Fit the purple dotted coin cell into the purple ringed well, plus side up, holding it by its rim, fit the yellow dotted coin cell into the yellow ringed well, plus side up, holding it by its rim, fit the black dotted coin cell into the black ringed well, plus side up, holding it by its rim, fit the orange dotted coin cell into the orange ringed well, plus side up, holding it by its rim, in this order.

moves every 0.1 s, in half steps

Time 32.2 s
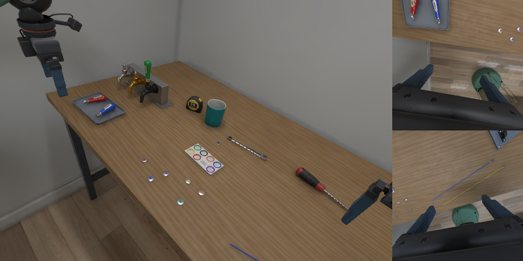C538 R584573281500600500565500424110e606534157 L415576377500600500566500425110e308528307

R498498496 L498496496
L498496496
L498502496
R501496497 L501508497500498500500e510532518
L504514498497498499500e512544523
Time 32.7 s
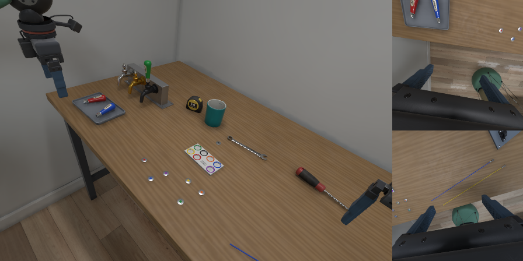C538 R584573281500600500565500424110e606534157 L415577377500600499566499425110e308529308

L506522498497496497500e510554524
L507528497497496497500e513562527
L512534497496496500500e517566530
L518540497495496498500e523574534
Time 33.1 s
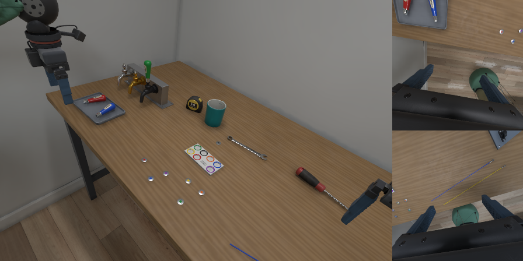C538 R584573281500600500565500424110e606534157 L417584377501600496568496427110e309537310

L526546495495496498500e526578535
L532548493495496498500e528584536
L540550492493496499500e536588539
L550550490493496499500
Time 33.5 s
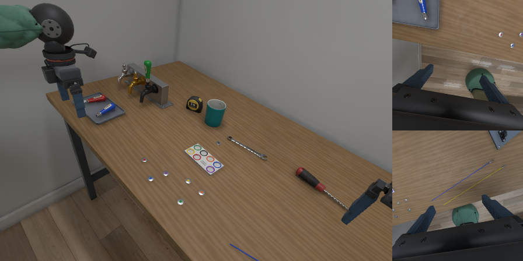C538 R584573281500600500565500424110e606533157 L424594376503600491570492429110e313550316

L557552487496498500500
L563548484496500500500e557584543
L570544481496500502500e566574544
L582540478496500502500e575572544
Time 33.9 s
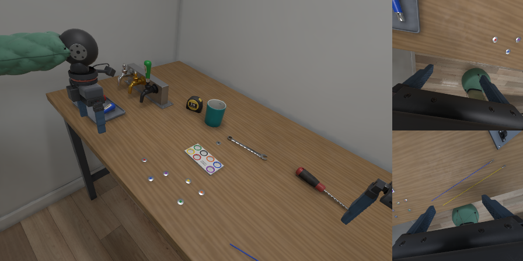C538 R584573281500600500565500424110e606534157 L435605374503599488571489430110e323564323

L588536476e581566544
L589532474499502503500e582556541
L589524474500504504500e586548540
L590518471502504504500e590540538
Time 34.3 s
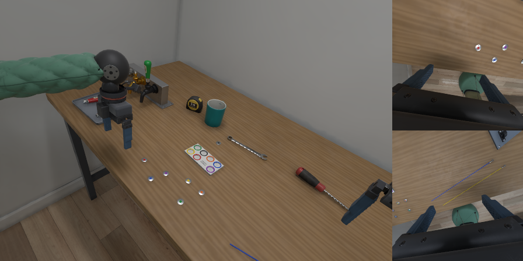C538 R585573281500600500565500424110e606533157 L456613369501599486570490430110e339575331

L589512469502504504500e588532534
L585506469503504503500e585524532
L581502470505504502500e586518529
L573498472506504504500e580512525
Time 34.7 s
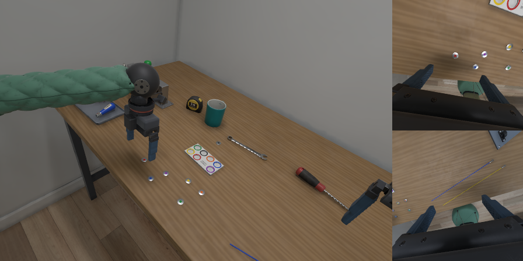C538 R585574281500600500565500424110e606533157 L475616363498599488568493427110e355579337

L566496472506504504500e577510522
L558494473505504502500e571508518
L551494476505504502500e563506515
L540492481e550502511
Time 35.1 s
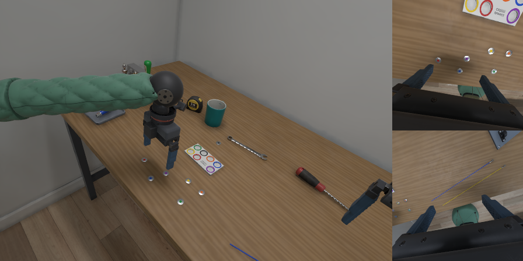C538 R585573281500600500565500424110e606533157 L488616358494600492566498425110e367579341

L530492483503502501500e545502509
L521492489503502501500e535502507
L512496493
L505496496
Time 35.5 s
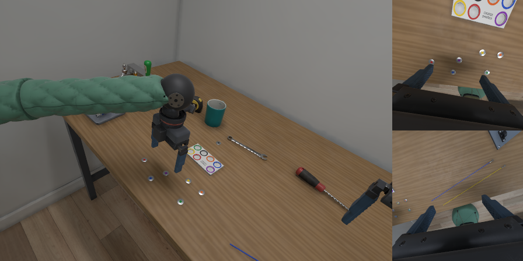C538 R585573281500600500565500424110e606533157 L493615356493600494565500424110e372578342

hold
hold
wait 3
L500494494
L500492494
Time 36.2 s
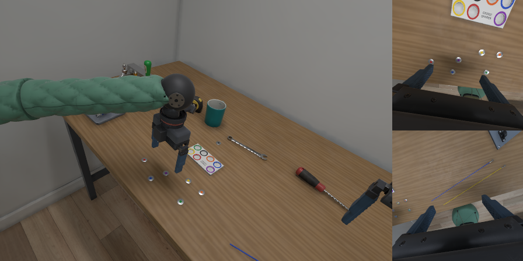C538 R585573281500600500565500424110e606533157 L493615356494600494565499424110e372578342

hold
hold
L498514496501500502460
L498532496501500502460
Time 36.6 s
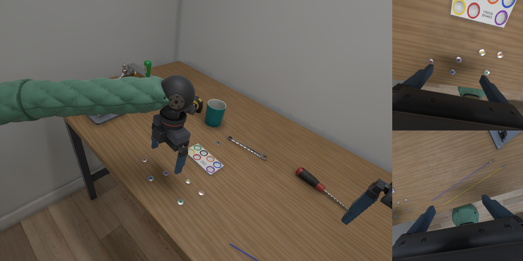C538 R584573281500600500565500424110e606533157 L493617355493600494565500424100e372578342

L501548497500500500460
L501552497502500499460
L498544496502500499468
L498528496
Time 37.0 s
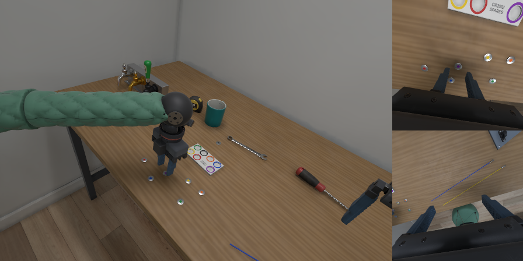C538 R585573281500600500565500424110e606533157 L493627355493600494566500424038e372582342

L499510498
hold
hold
L500506496
L500514496
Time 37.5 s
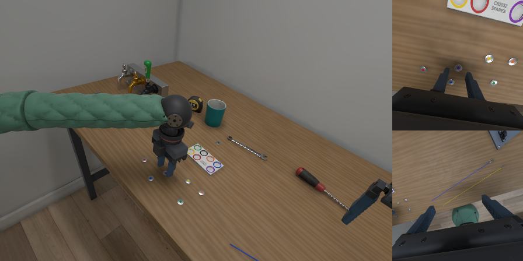C538 R585573281500600500565500424110e606533157 L493629355493600494566500424038e371583341

L499516498
L499512498
L499508498
L501504497
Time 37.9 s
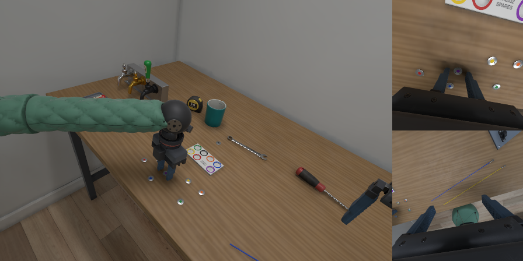C538 R584573281500600500565500424110e606533157 L493633355493600494566500424038e371584341

L499500498
hold
L499496498500500500475
hold
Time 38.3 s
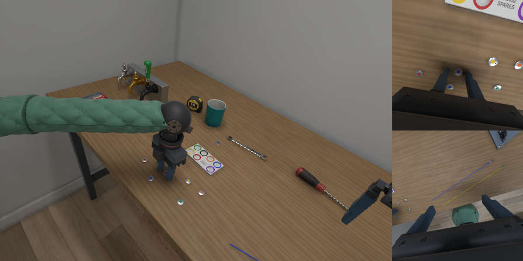C538 R585573281500600500565500424110e606533157 L493633355493600494566500424038e371584341

hold
hold
hold
hold
hold
L499496498500500500490
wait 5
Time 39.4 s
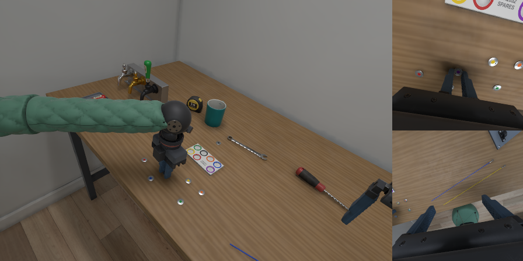C538 R585573281500600500565500424110e606533157 L493633355493600494566500424019e371584341

L508482499
L522466500
L545460505
L567464511e583502513
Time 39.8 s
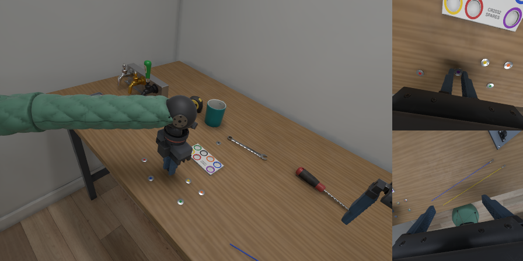C538 R584573281500600500565500424110e606533157 L498628356493600494566500424019e376584342

L584472514e596502512
L589482515
R498496496 L589494515
L587500516
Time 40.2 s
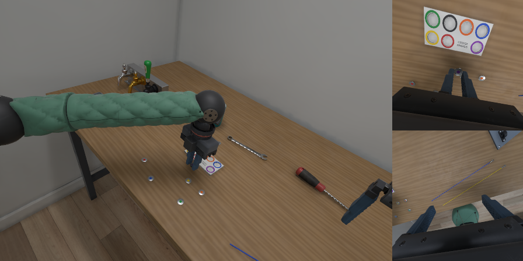C538 R585573281500600500565500424110e606533157 L516625360493600493566500424019e396584344

L575510514
L556518509
L533518506
L515514500
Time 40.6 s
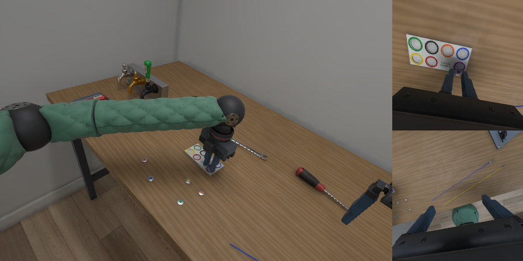C538 R585573281500600500565500424110e606533157 L529629363493600494565500424019e409587343

L504506498
hold
hold
hold
L499500498
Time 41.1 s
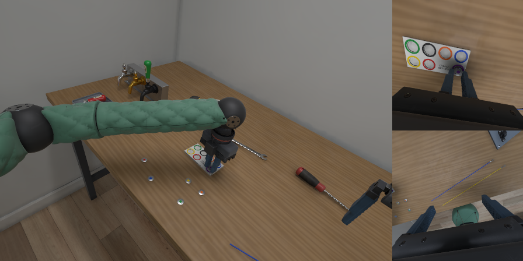C538 R585573281500600500565500424110e606533157 L530630363493600494565500424019e409587343

L499502498
L498502496
L500502496
hold
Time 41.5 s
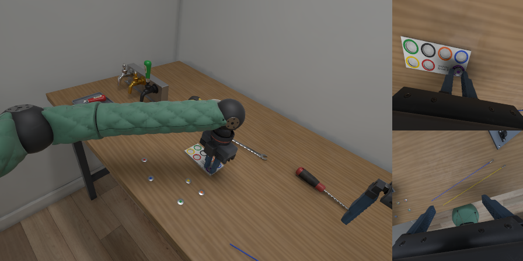C538 R584573281500600500565500424110e606533157 L530631363493600494566500424019e409588343

L499498498
L499498498
hold
hold
L499496498500500500510
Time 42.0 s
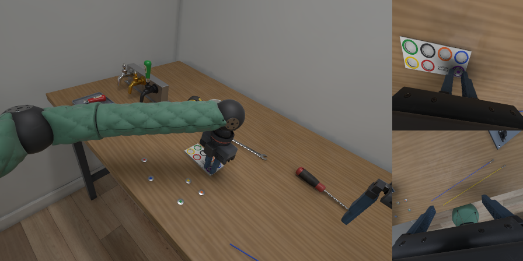C538 R584573281500600500565500424110e606533157 L530632363493600494566500424019e409588343

L499496498500500500506
hold
hold
hold
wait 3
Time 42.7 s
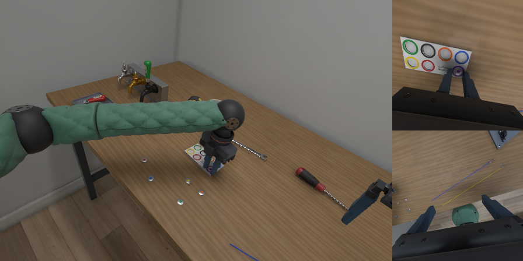C538 R584573281500600500565500424110e606533157 L530632363493600494565500424025e409588343

L492478490
L480460483500500500513
L456458467e467486505
L434470452
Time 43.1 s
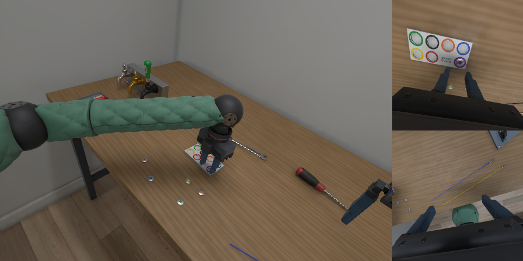C538 R585573281500600500565500424110e606533157 L525626359493600494565500424038e404586344

L429488450
L440506456
L459516470
L480518483
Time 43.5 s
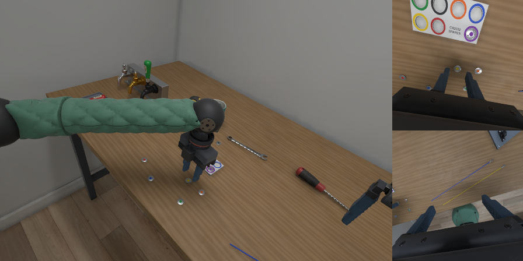C538 R584573281500600500565500424110e606533157 L513626351493600494565500424038e391586343

L492512490
hold
R500496496
hold
hold
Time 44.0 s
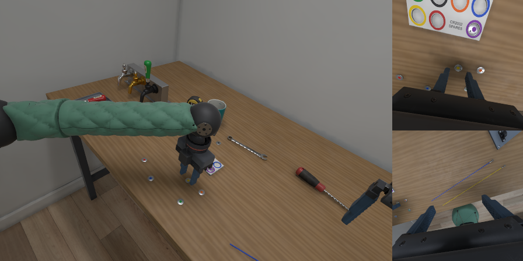C538 R585573281500600500565500424110e606533157 L511629350493600494566500424038e389586343

L499504498
R499498498 L501512497
L501514497
L499512498
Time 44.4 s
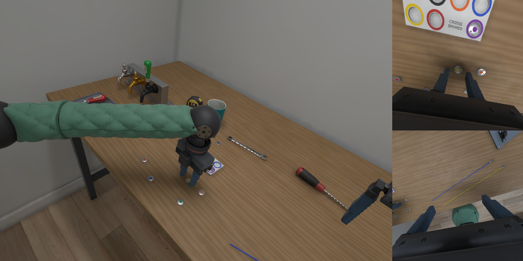C538 R584573281500600500565500424110e606533157 L511631350493600494565500424038e389587343

L498510496
L498504496
L498500496
L499498498500500500475
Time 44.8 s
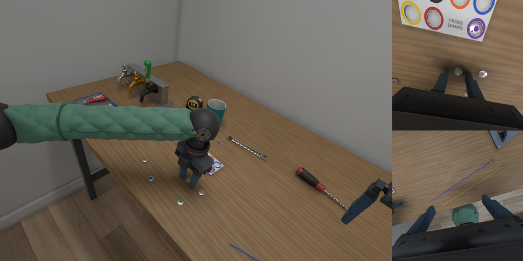C538 R584573281500600500565500424110e606533157 L511633350493600494565500424038e389588343

hold
hold
hold
hold
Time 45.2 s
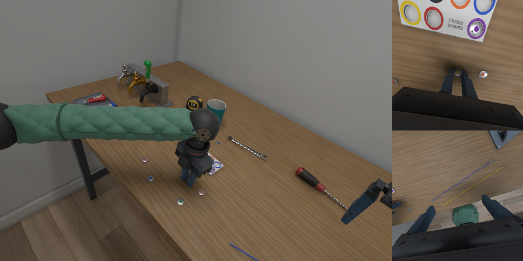C538 R584573281500600500565500424110e606533157 L511633350493600494565500424019e389588343

hold
hold
L501496497502500499490
hold
R500496496
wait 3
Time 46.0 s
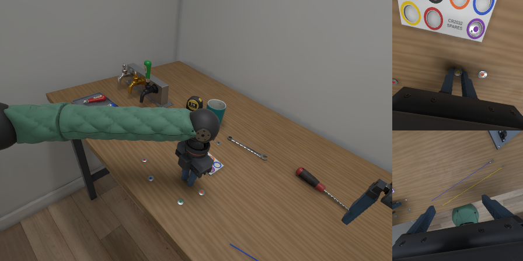C538 R585573281500600500565500424110e606533157 L511633350493600494565500424019e389588343

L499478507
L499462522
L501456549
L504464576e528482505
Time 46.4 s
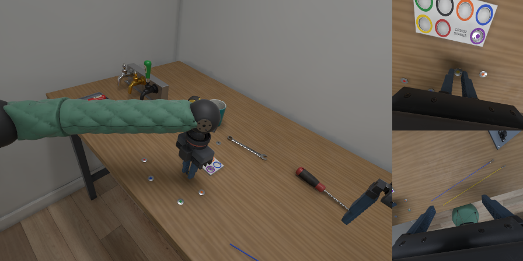C538 R585573281500600500565500424110e606533157 L511628356493600494565500424019e390586343

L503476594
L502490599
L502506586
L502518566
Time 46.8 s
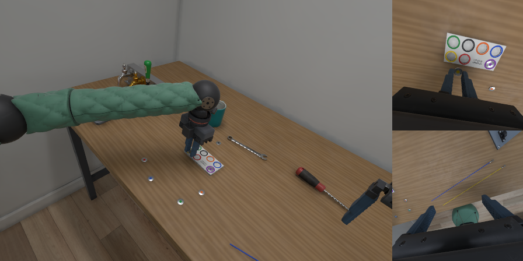C538 R585573281500600500565500424110e606533157 L512626376493600493566499424019e394583344

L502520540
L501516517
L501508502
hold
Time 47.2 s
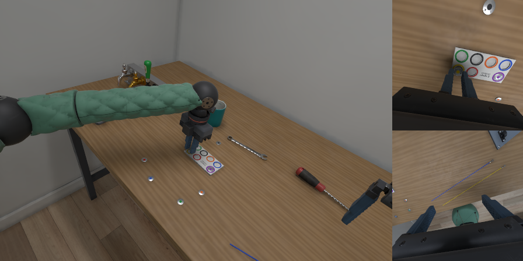C538 R585573281500600500565500424110e606533157 L512630382493600494566500424019e396584344

hold
hold
L499500498
L499502498
L499502498
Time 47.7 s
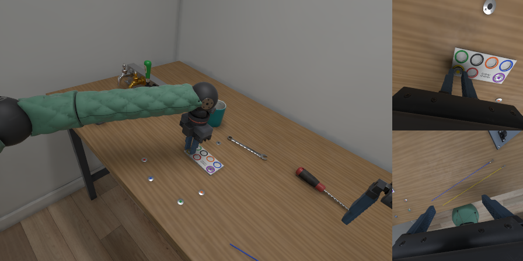C538 R585573281500600500565500424110e606533157 L512631382493600494565500424019e396585344

L501500497
L501500497
hold
L498498496
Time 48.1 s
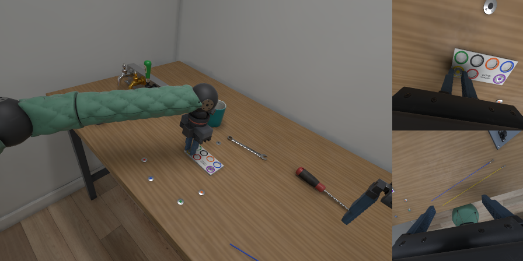C538 R585573281500600500565500424110e606533157 L513631382493600494565500424019e396585344

hold
hold
hold
L499496498500500500510
L499496498500500500506
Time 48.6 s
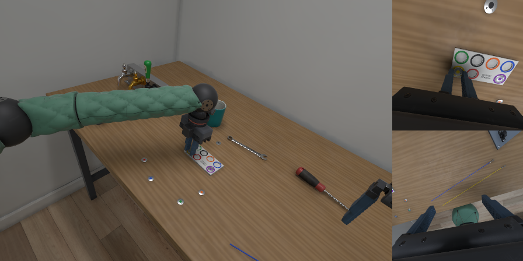C538 R585573281500600500565500424110e606533157 L512632382493600494565500424022e396585344

hold
hold
hold
hold
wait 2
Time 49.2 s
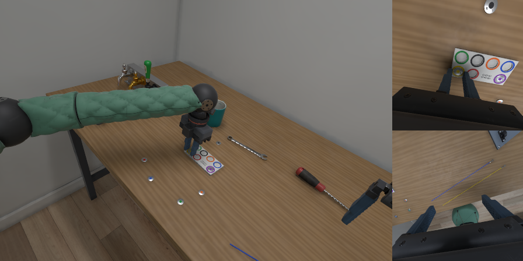C538 R585573281500600500565500424110e606533157 L512632382493600494565500424025e396585344

L510478502
L522464510500500500513
L544460523
L565468536e599488498
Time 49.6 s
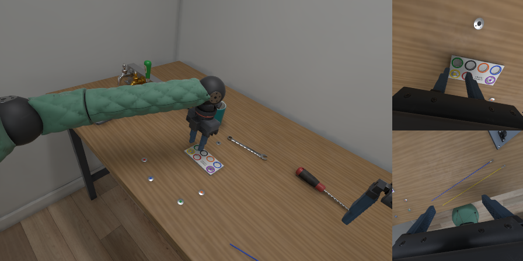C538 R585573281500600500565500424110e606533157 L519626386493600494565500424038e402583344

L579480543e617482494
L582494546
L572504541
L558510534
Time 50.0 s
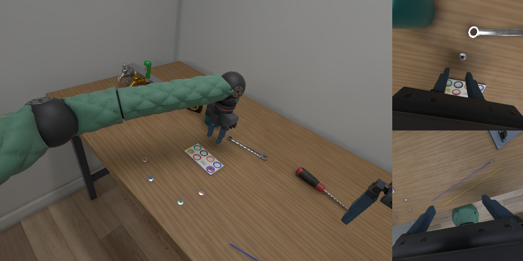C538 R585574281500600500565500424110e606533157 L534625395493600493566499425038e423580342

L537514521
R498496496 L519514509
L506506504
L502500499
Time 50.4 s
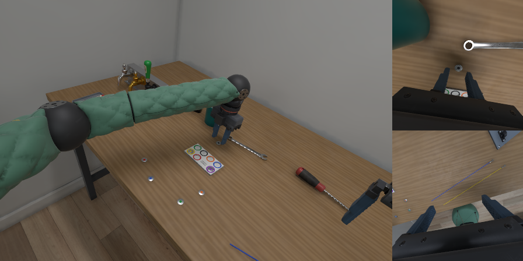C538 R585573281500600500565500424110e606533157 L539628398493600494565500424038e431580341

hold
hold
L498504496
L498512496
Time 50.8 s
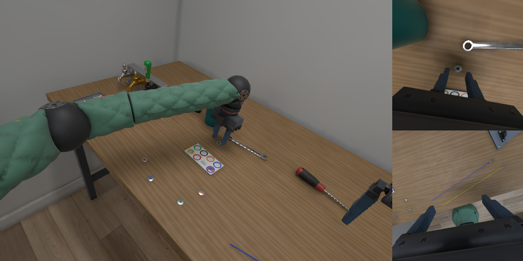C538 R585573281500600500565500424110e606533157 L540629398493600494565500424038e431581341

R498498496 L498516496
L498514496
L499508498
L499502498
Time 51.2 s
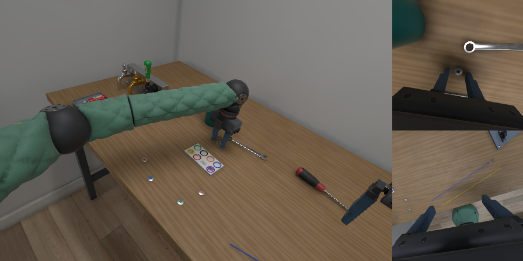C538 R585573281500600500565500424110e606533157 L540633398493600494566500424038e431582340

L498500496
L498498496500500500475
hold
hold
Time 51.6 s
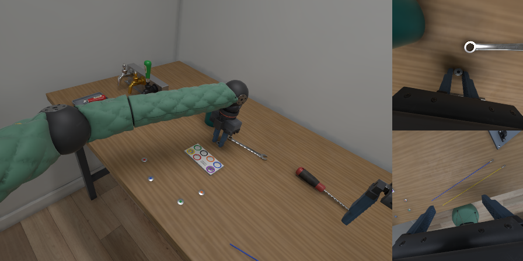C538 R584573281500600500565500424110e606533156 L539633398493600494565500424019e431583340

hold
hold
R499496498
hold
L501496497500500500490
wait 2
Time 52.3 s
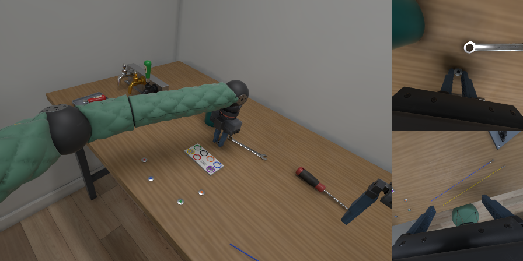C538 R585573281500600500565500424110e606533157 L540633398493600494565500424019e431583340

L498496496
hold
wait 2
L495480493
L490464487
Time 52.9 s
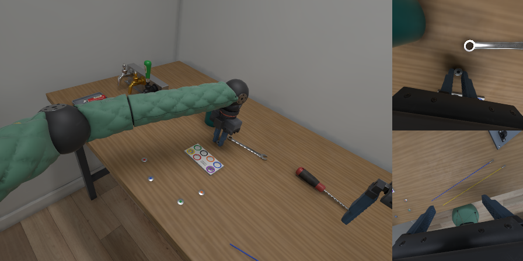C538 R585573281500600500565500424110e606533157 L539631397493600494565500424019e431582340

L475456471
L460462456e463496509
L450474443
L449490441
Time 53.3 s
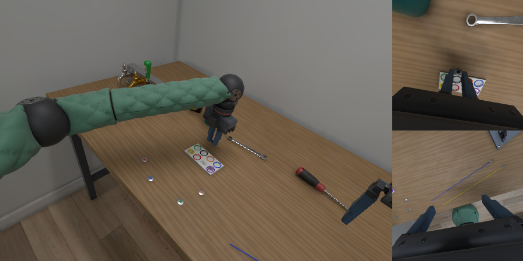C538 R584573281500600500565500424110e606533157 L531625388493600495565500424019e418581343

L456508447
L465520458
L481522475
L493516488
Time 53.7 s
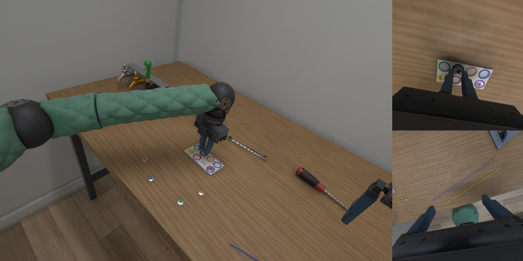C538 R584573281500600500565500424110e606533157 L525629381493600494565500424019e408585344

R500498496 L498508494
L498500496
hold
hold
R499496498 L499498498
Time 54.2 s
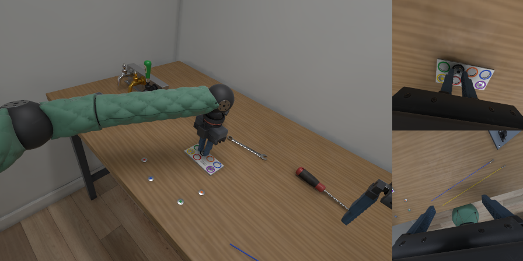C538 R584573281500600500565500424110e606533157 L524630381493600494566500424019e408585343

L499500498
L499502498
hold
L501500497
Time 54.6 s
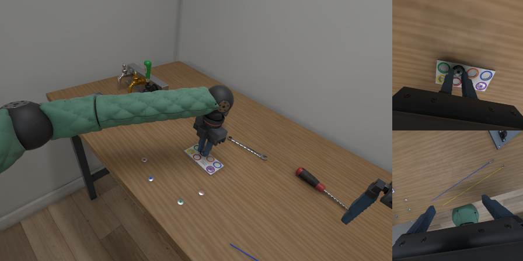C538 R584573281500600500565500424110e606533157 L524631381493600494565500424019e408586343

hold
hold
hold
L498496496500500500510
L498496496500500500506
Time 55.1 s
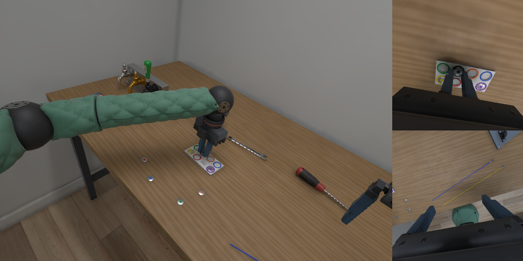C538 R584573281500600500565500424110e606533157 L524631381493600494565500424019e408586343

hold
hold
hold
hold
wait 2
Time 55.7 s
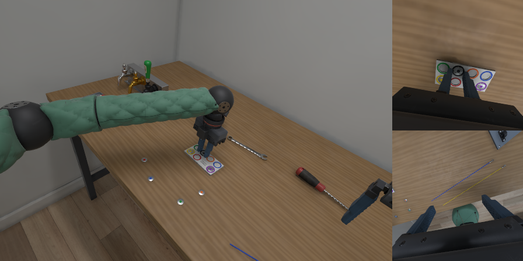C538 R584573281500600500565500424110e606533157 L524632381493600494565500424025e408586343

L499482487
L497466473502500499513
L495462448e501492502
L494468424
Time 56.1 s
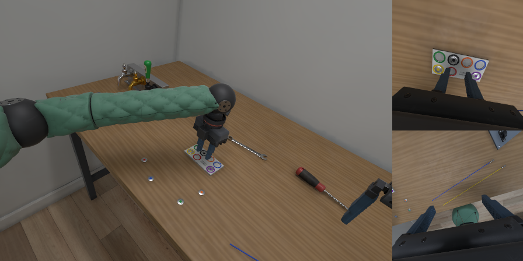C538 R584573281500600500565500424110e606533157 L524626373494600495566500424038e405584344

L495478411
L494488403
L495496405498500501500
L495502406
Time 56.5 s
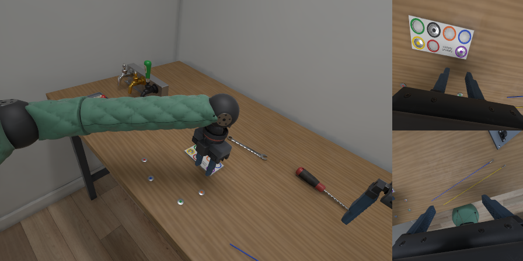C538 R584573281500600500565500424110e606533157 L523624354493600495565500424038e401586344

R500498496 L495508415
L496512428
L497514451e510510498
R499496498 L499514472
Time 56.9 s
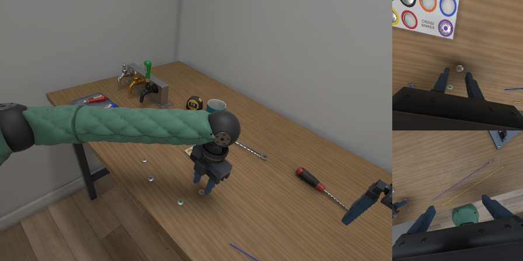C538 R585573281500600500565500424110e606533157 L522628341493600494565500424038e400588343

L499506487
hold
hold
hold
L499504498
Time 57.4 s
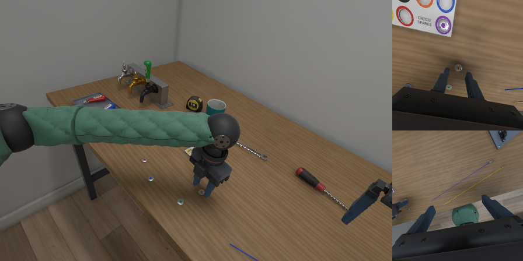C538 R585573281500600500565500424110e606533157 L522629340493600494565500424038e400588343

L499512498
L499516498
L501514497
L501508497
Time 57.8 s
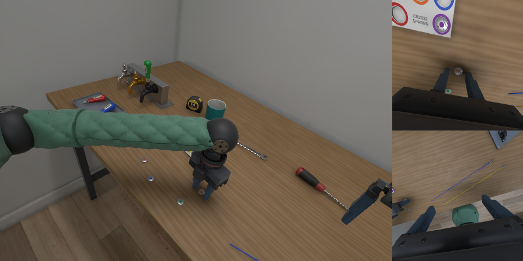C538 R585573281500600500565500424110e606533157 L522632340493600494565500424038e399590343

L500504496
hold
L499498498
L499496498500500500475
hold
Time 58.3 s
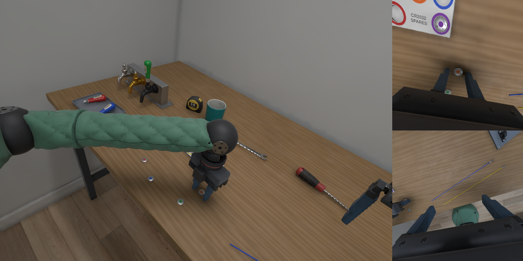C538 R585573281500600500565500424110e606533157 L522633340493600494565500424038e399590343

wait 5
L499496498500500500490
hold
hold
hold
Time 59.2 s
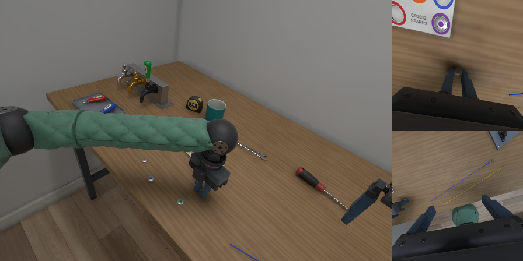C538 R585573281500600500565500424110e606533157 L522633340493600494565500424019e399590343

L502482506
L505466517
L510460539
L514462559
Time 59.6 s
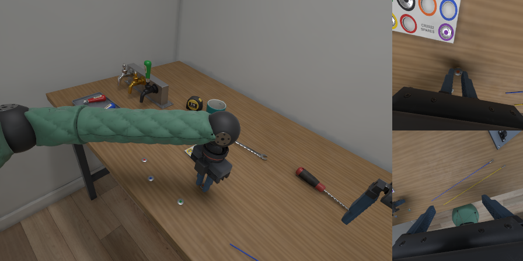C538 R585573281500600500565500424110e606533157 L523628345493600494565500424019e401588343

L518474573
L521482580
L520492583
L519502581e549492499
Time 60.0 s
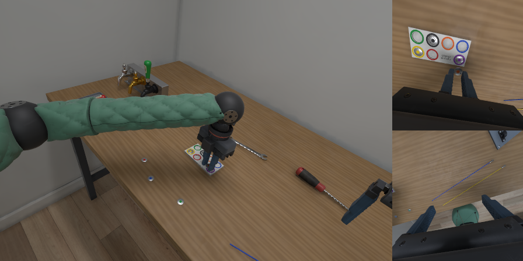C538 R585573281500600500565500424110e606533157 L527625362493599493565499424019e407586343

L516512569e542496497
L514516553
L508518529
L503514512
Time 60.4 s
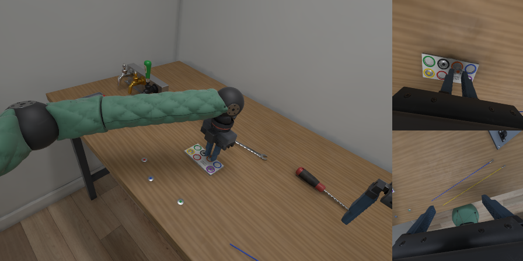C538 R585573281500600500565500424110e606533157 L530629374493600493565499424019e412585343

L499508503
hold
L499496498
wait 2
L499498498
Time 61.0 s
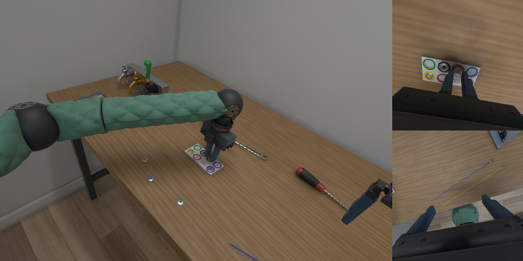C538 R585573281500600500565500424110e606533157 L530630375493600494565500424019e412586343

L499502498
L501502497
L501502497
hold
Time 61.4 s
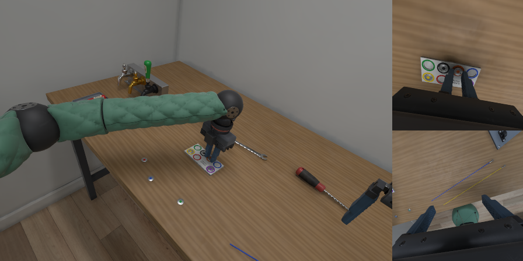C538 R585573281500600500565500424110e606533157 L530631375493600494565500424019e412586343

L498500496
hold
L499496498
hold
hold
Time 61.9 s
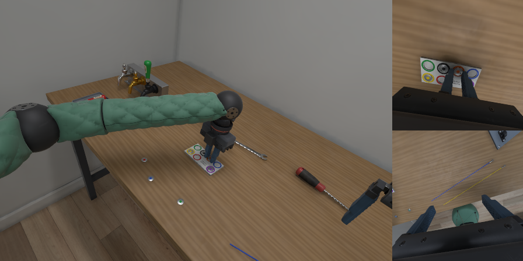C538 R585573281500600500565500424110e606533157 L530632375493600494565500424019e412586343

L500496496502500499510
L498496496502500499506
L499496498500500500500
hold
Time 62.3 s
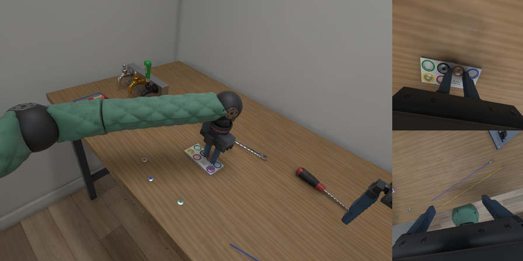C538 R585573281500600500565500424110e606533157 L530632375493600494565500424025e412586343

hold
hold
L498474496
L498450496500500500535
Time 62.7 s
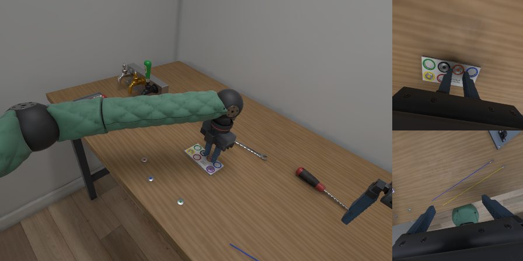C538 R585573281500600500565500424110e606533157 L530628375493600494565500424025e412586343

L499426498
L499410498
L501404497e528462504
L500414496e524450505
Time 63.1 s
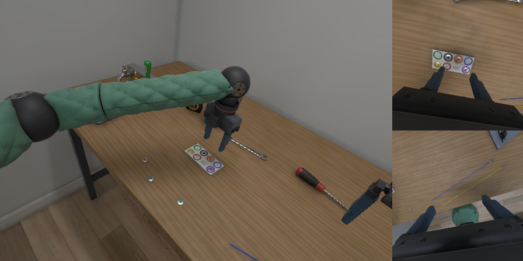C538 R585573281500600500565500424110e606533157 L530613375493600494565500424060e413579344

L499432498e519448505
L499452498e520466502
L500474496
hold
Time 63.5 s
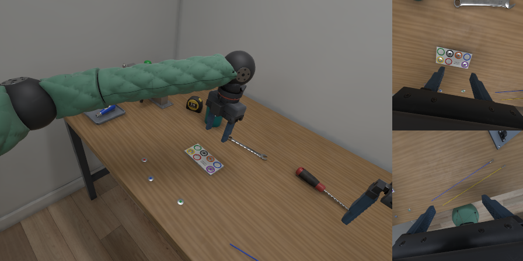C538 R585573281500600500565500424110e606533157 L530603375493600494565500424060e413571345

hold
hold
hold
hold
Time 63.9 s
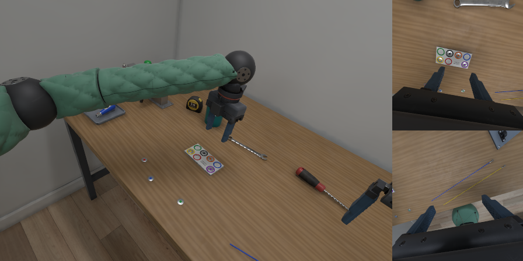C538 R585573281500600500565500424110e606533157 L530603375493600494565500424060e413571345

L499496498
hold
hold
hold
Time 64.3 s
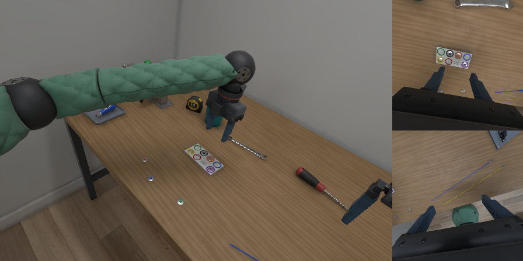C538 R585573281500600500565500424110e606533157 L530603375493600494565500424060e413571345

done
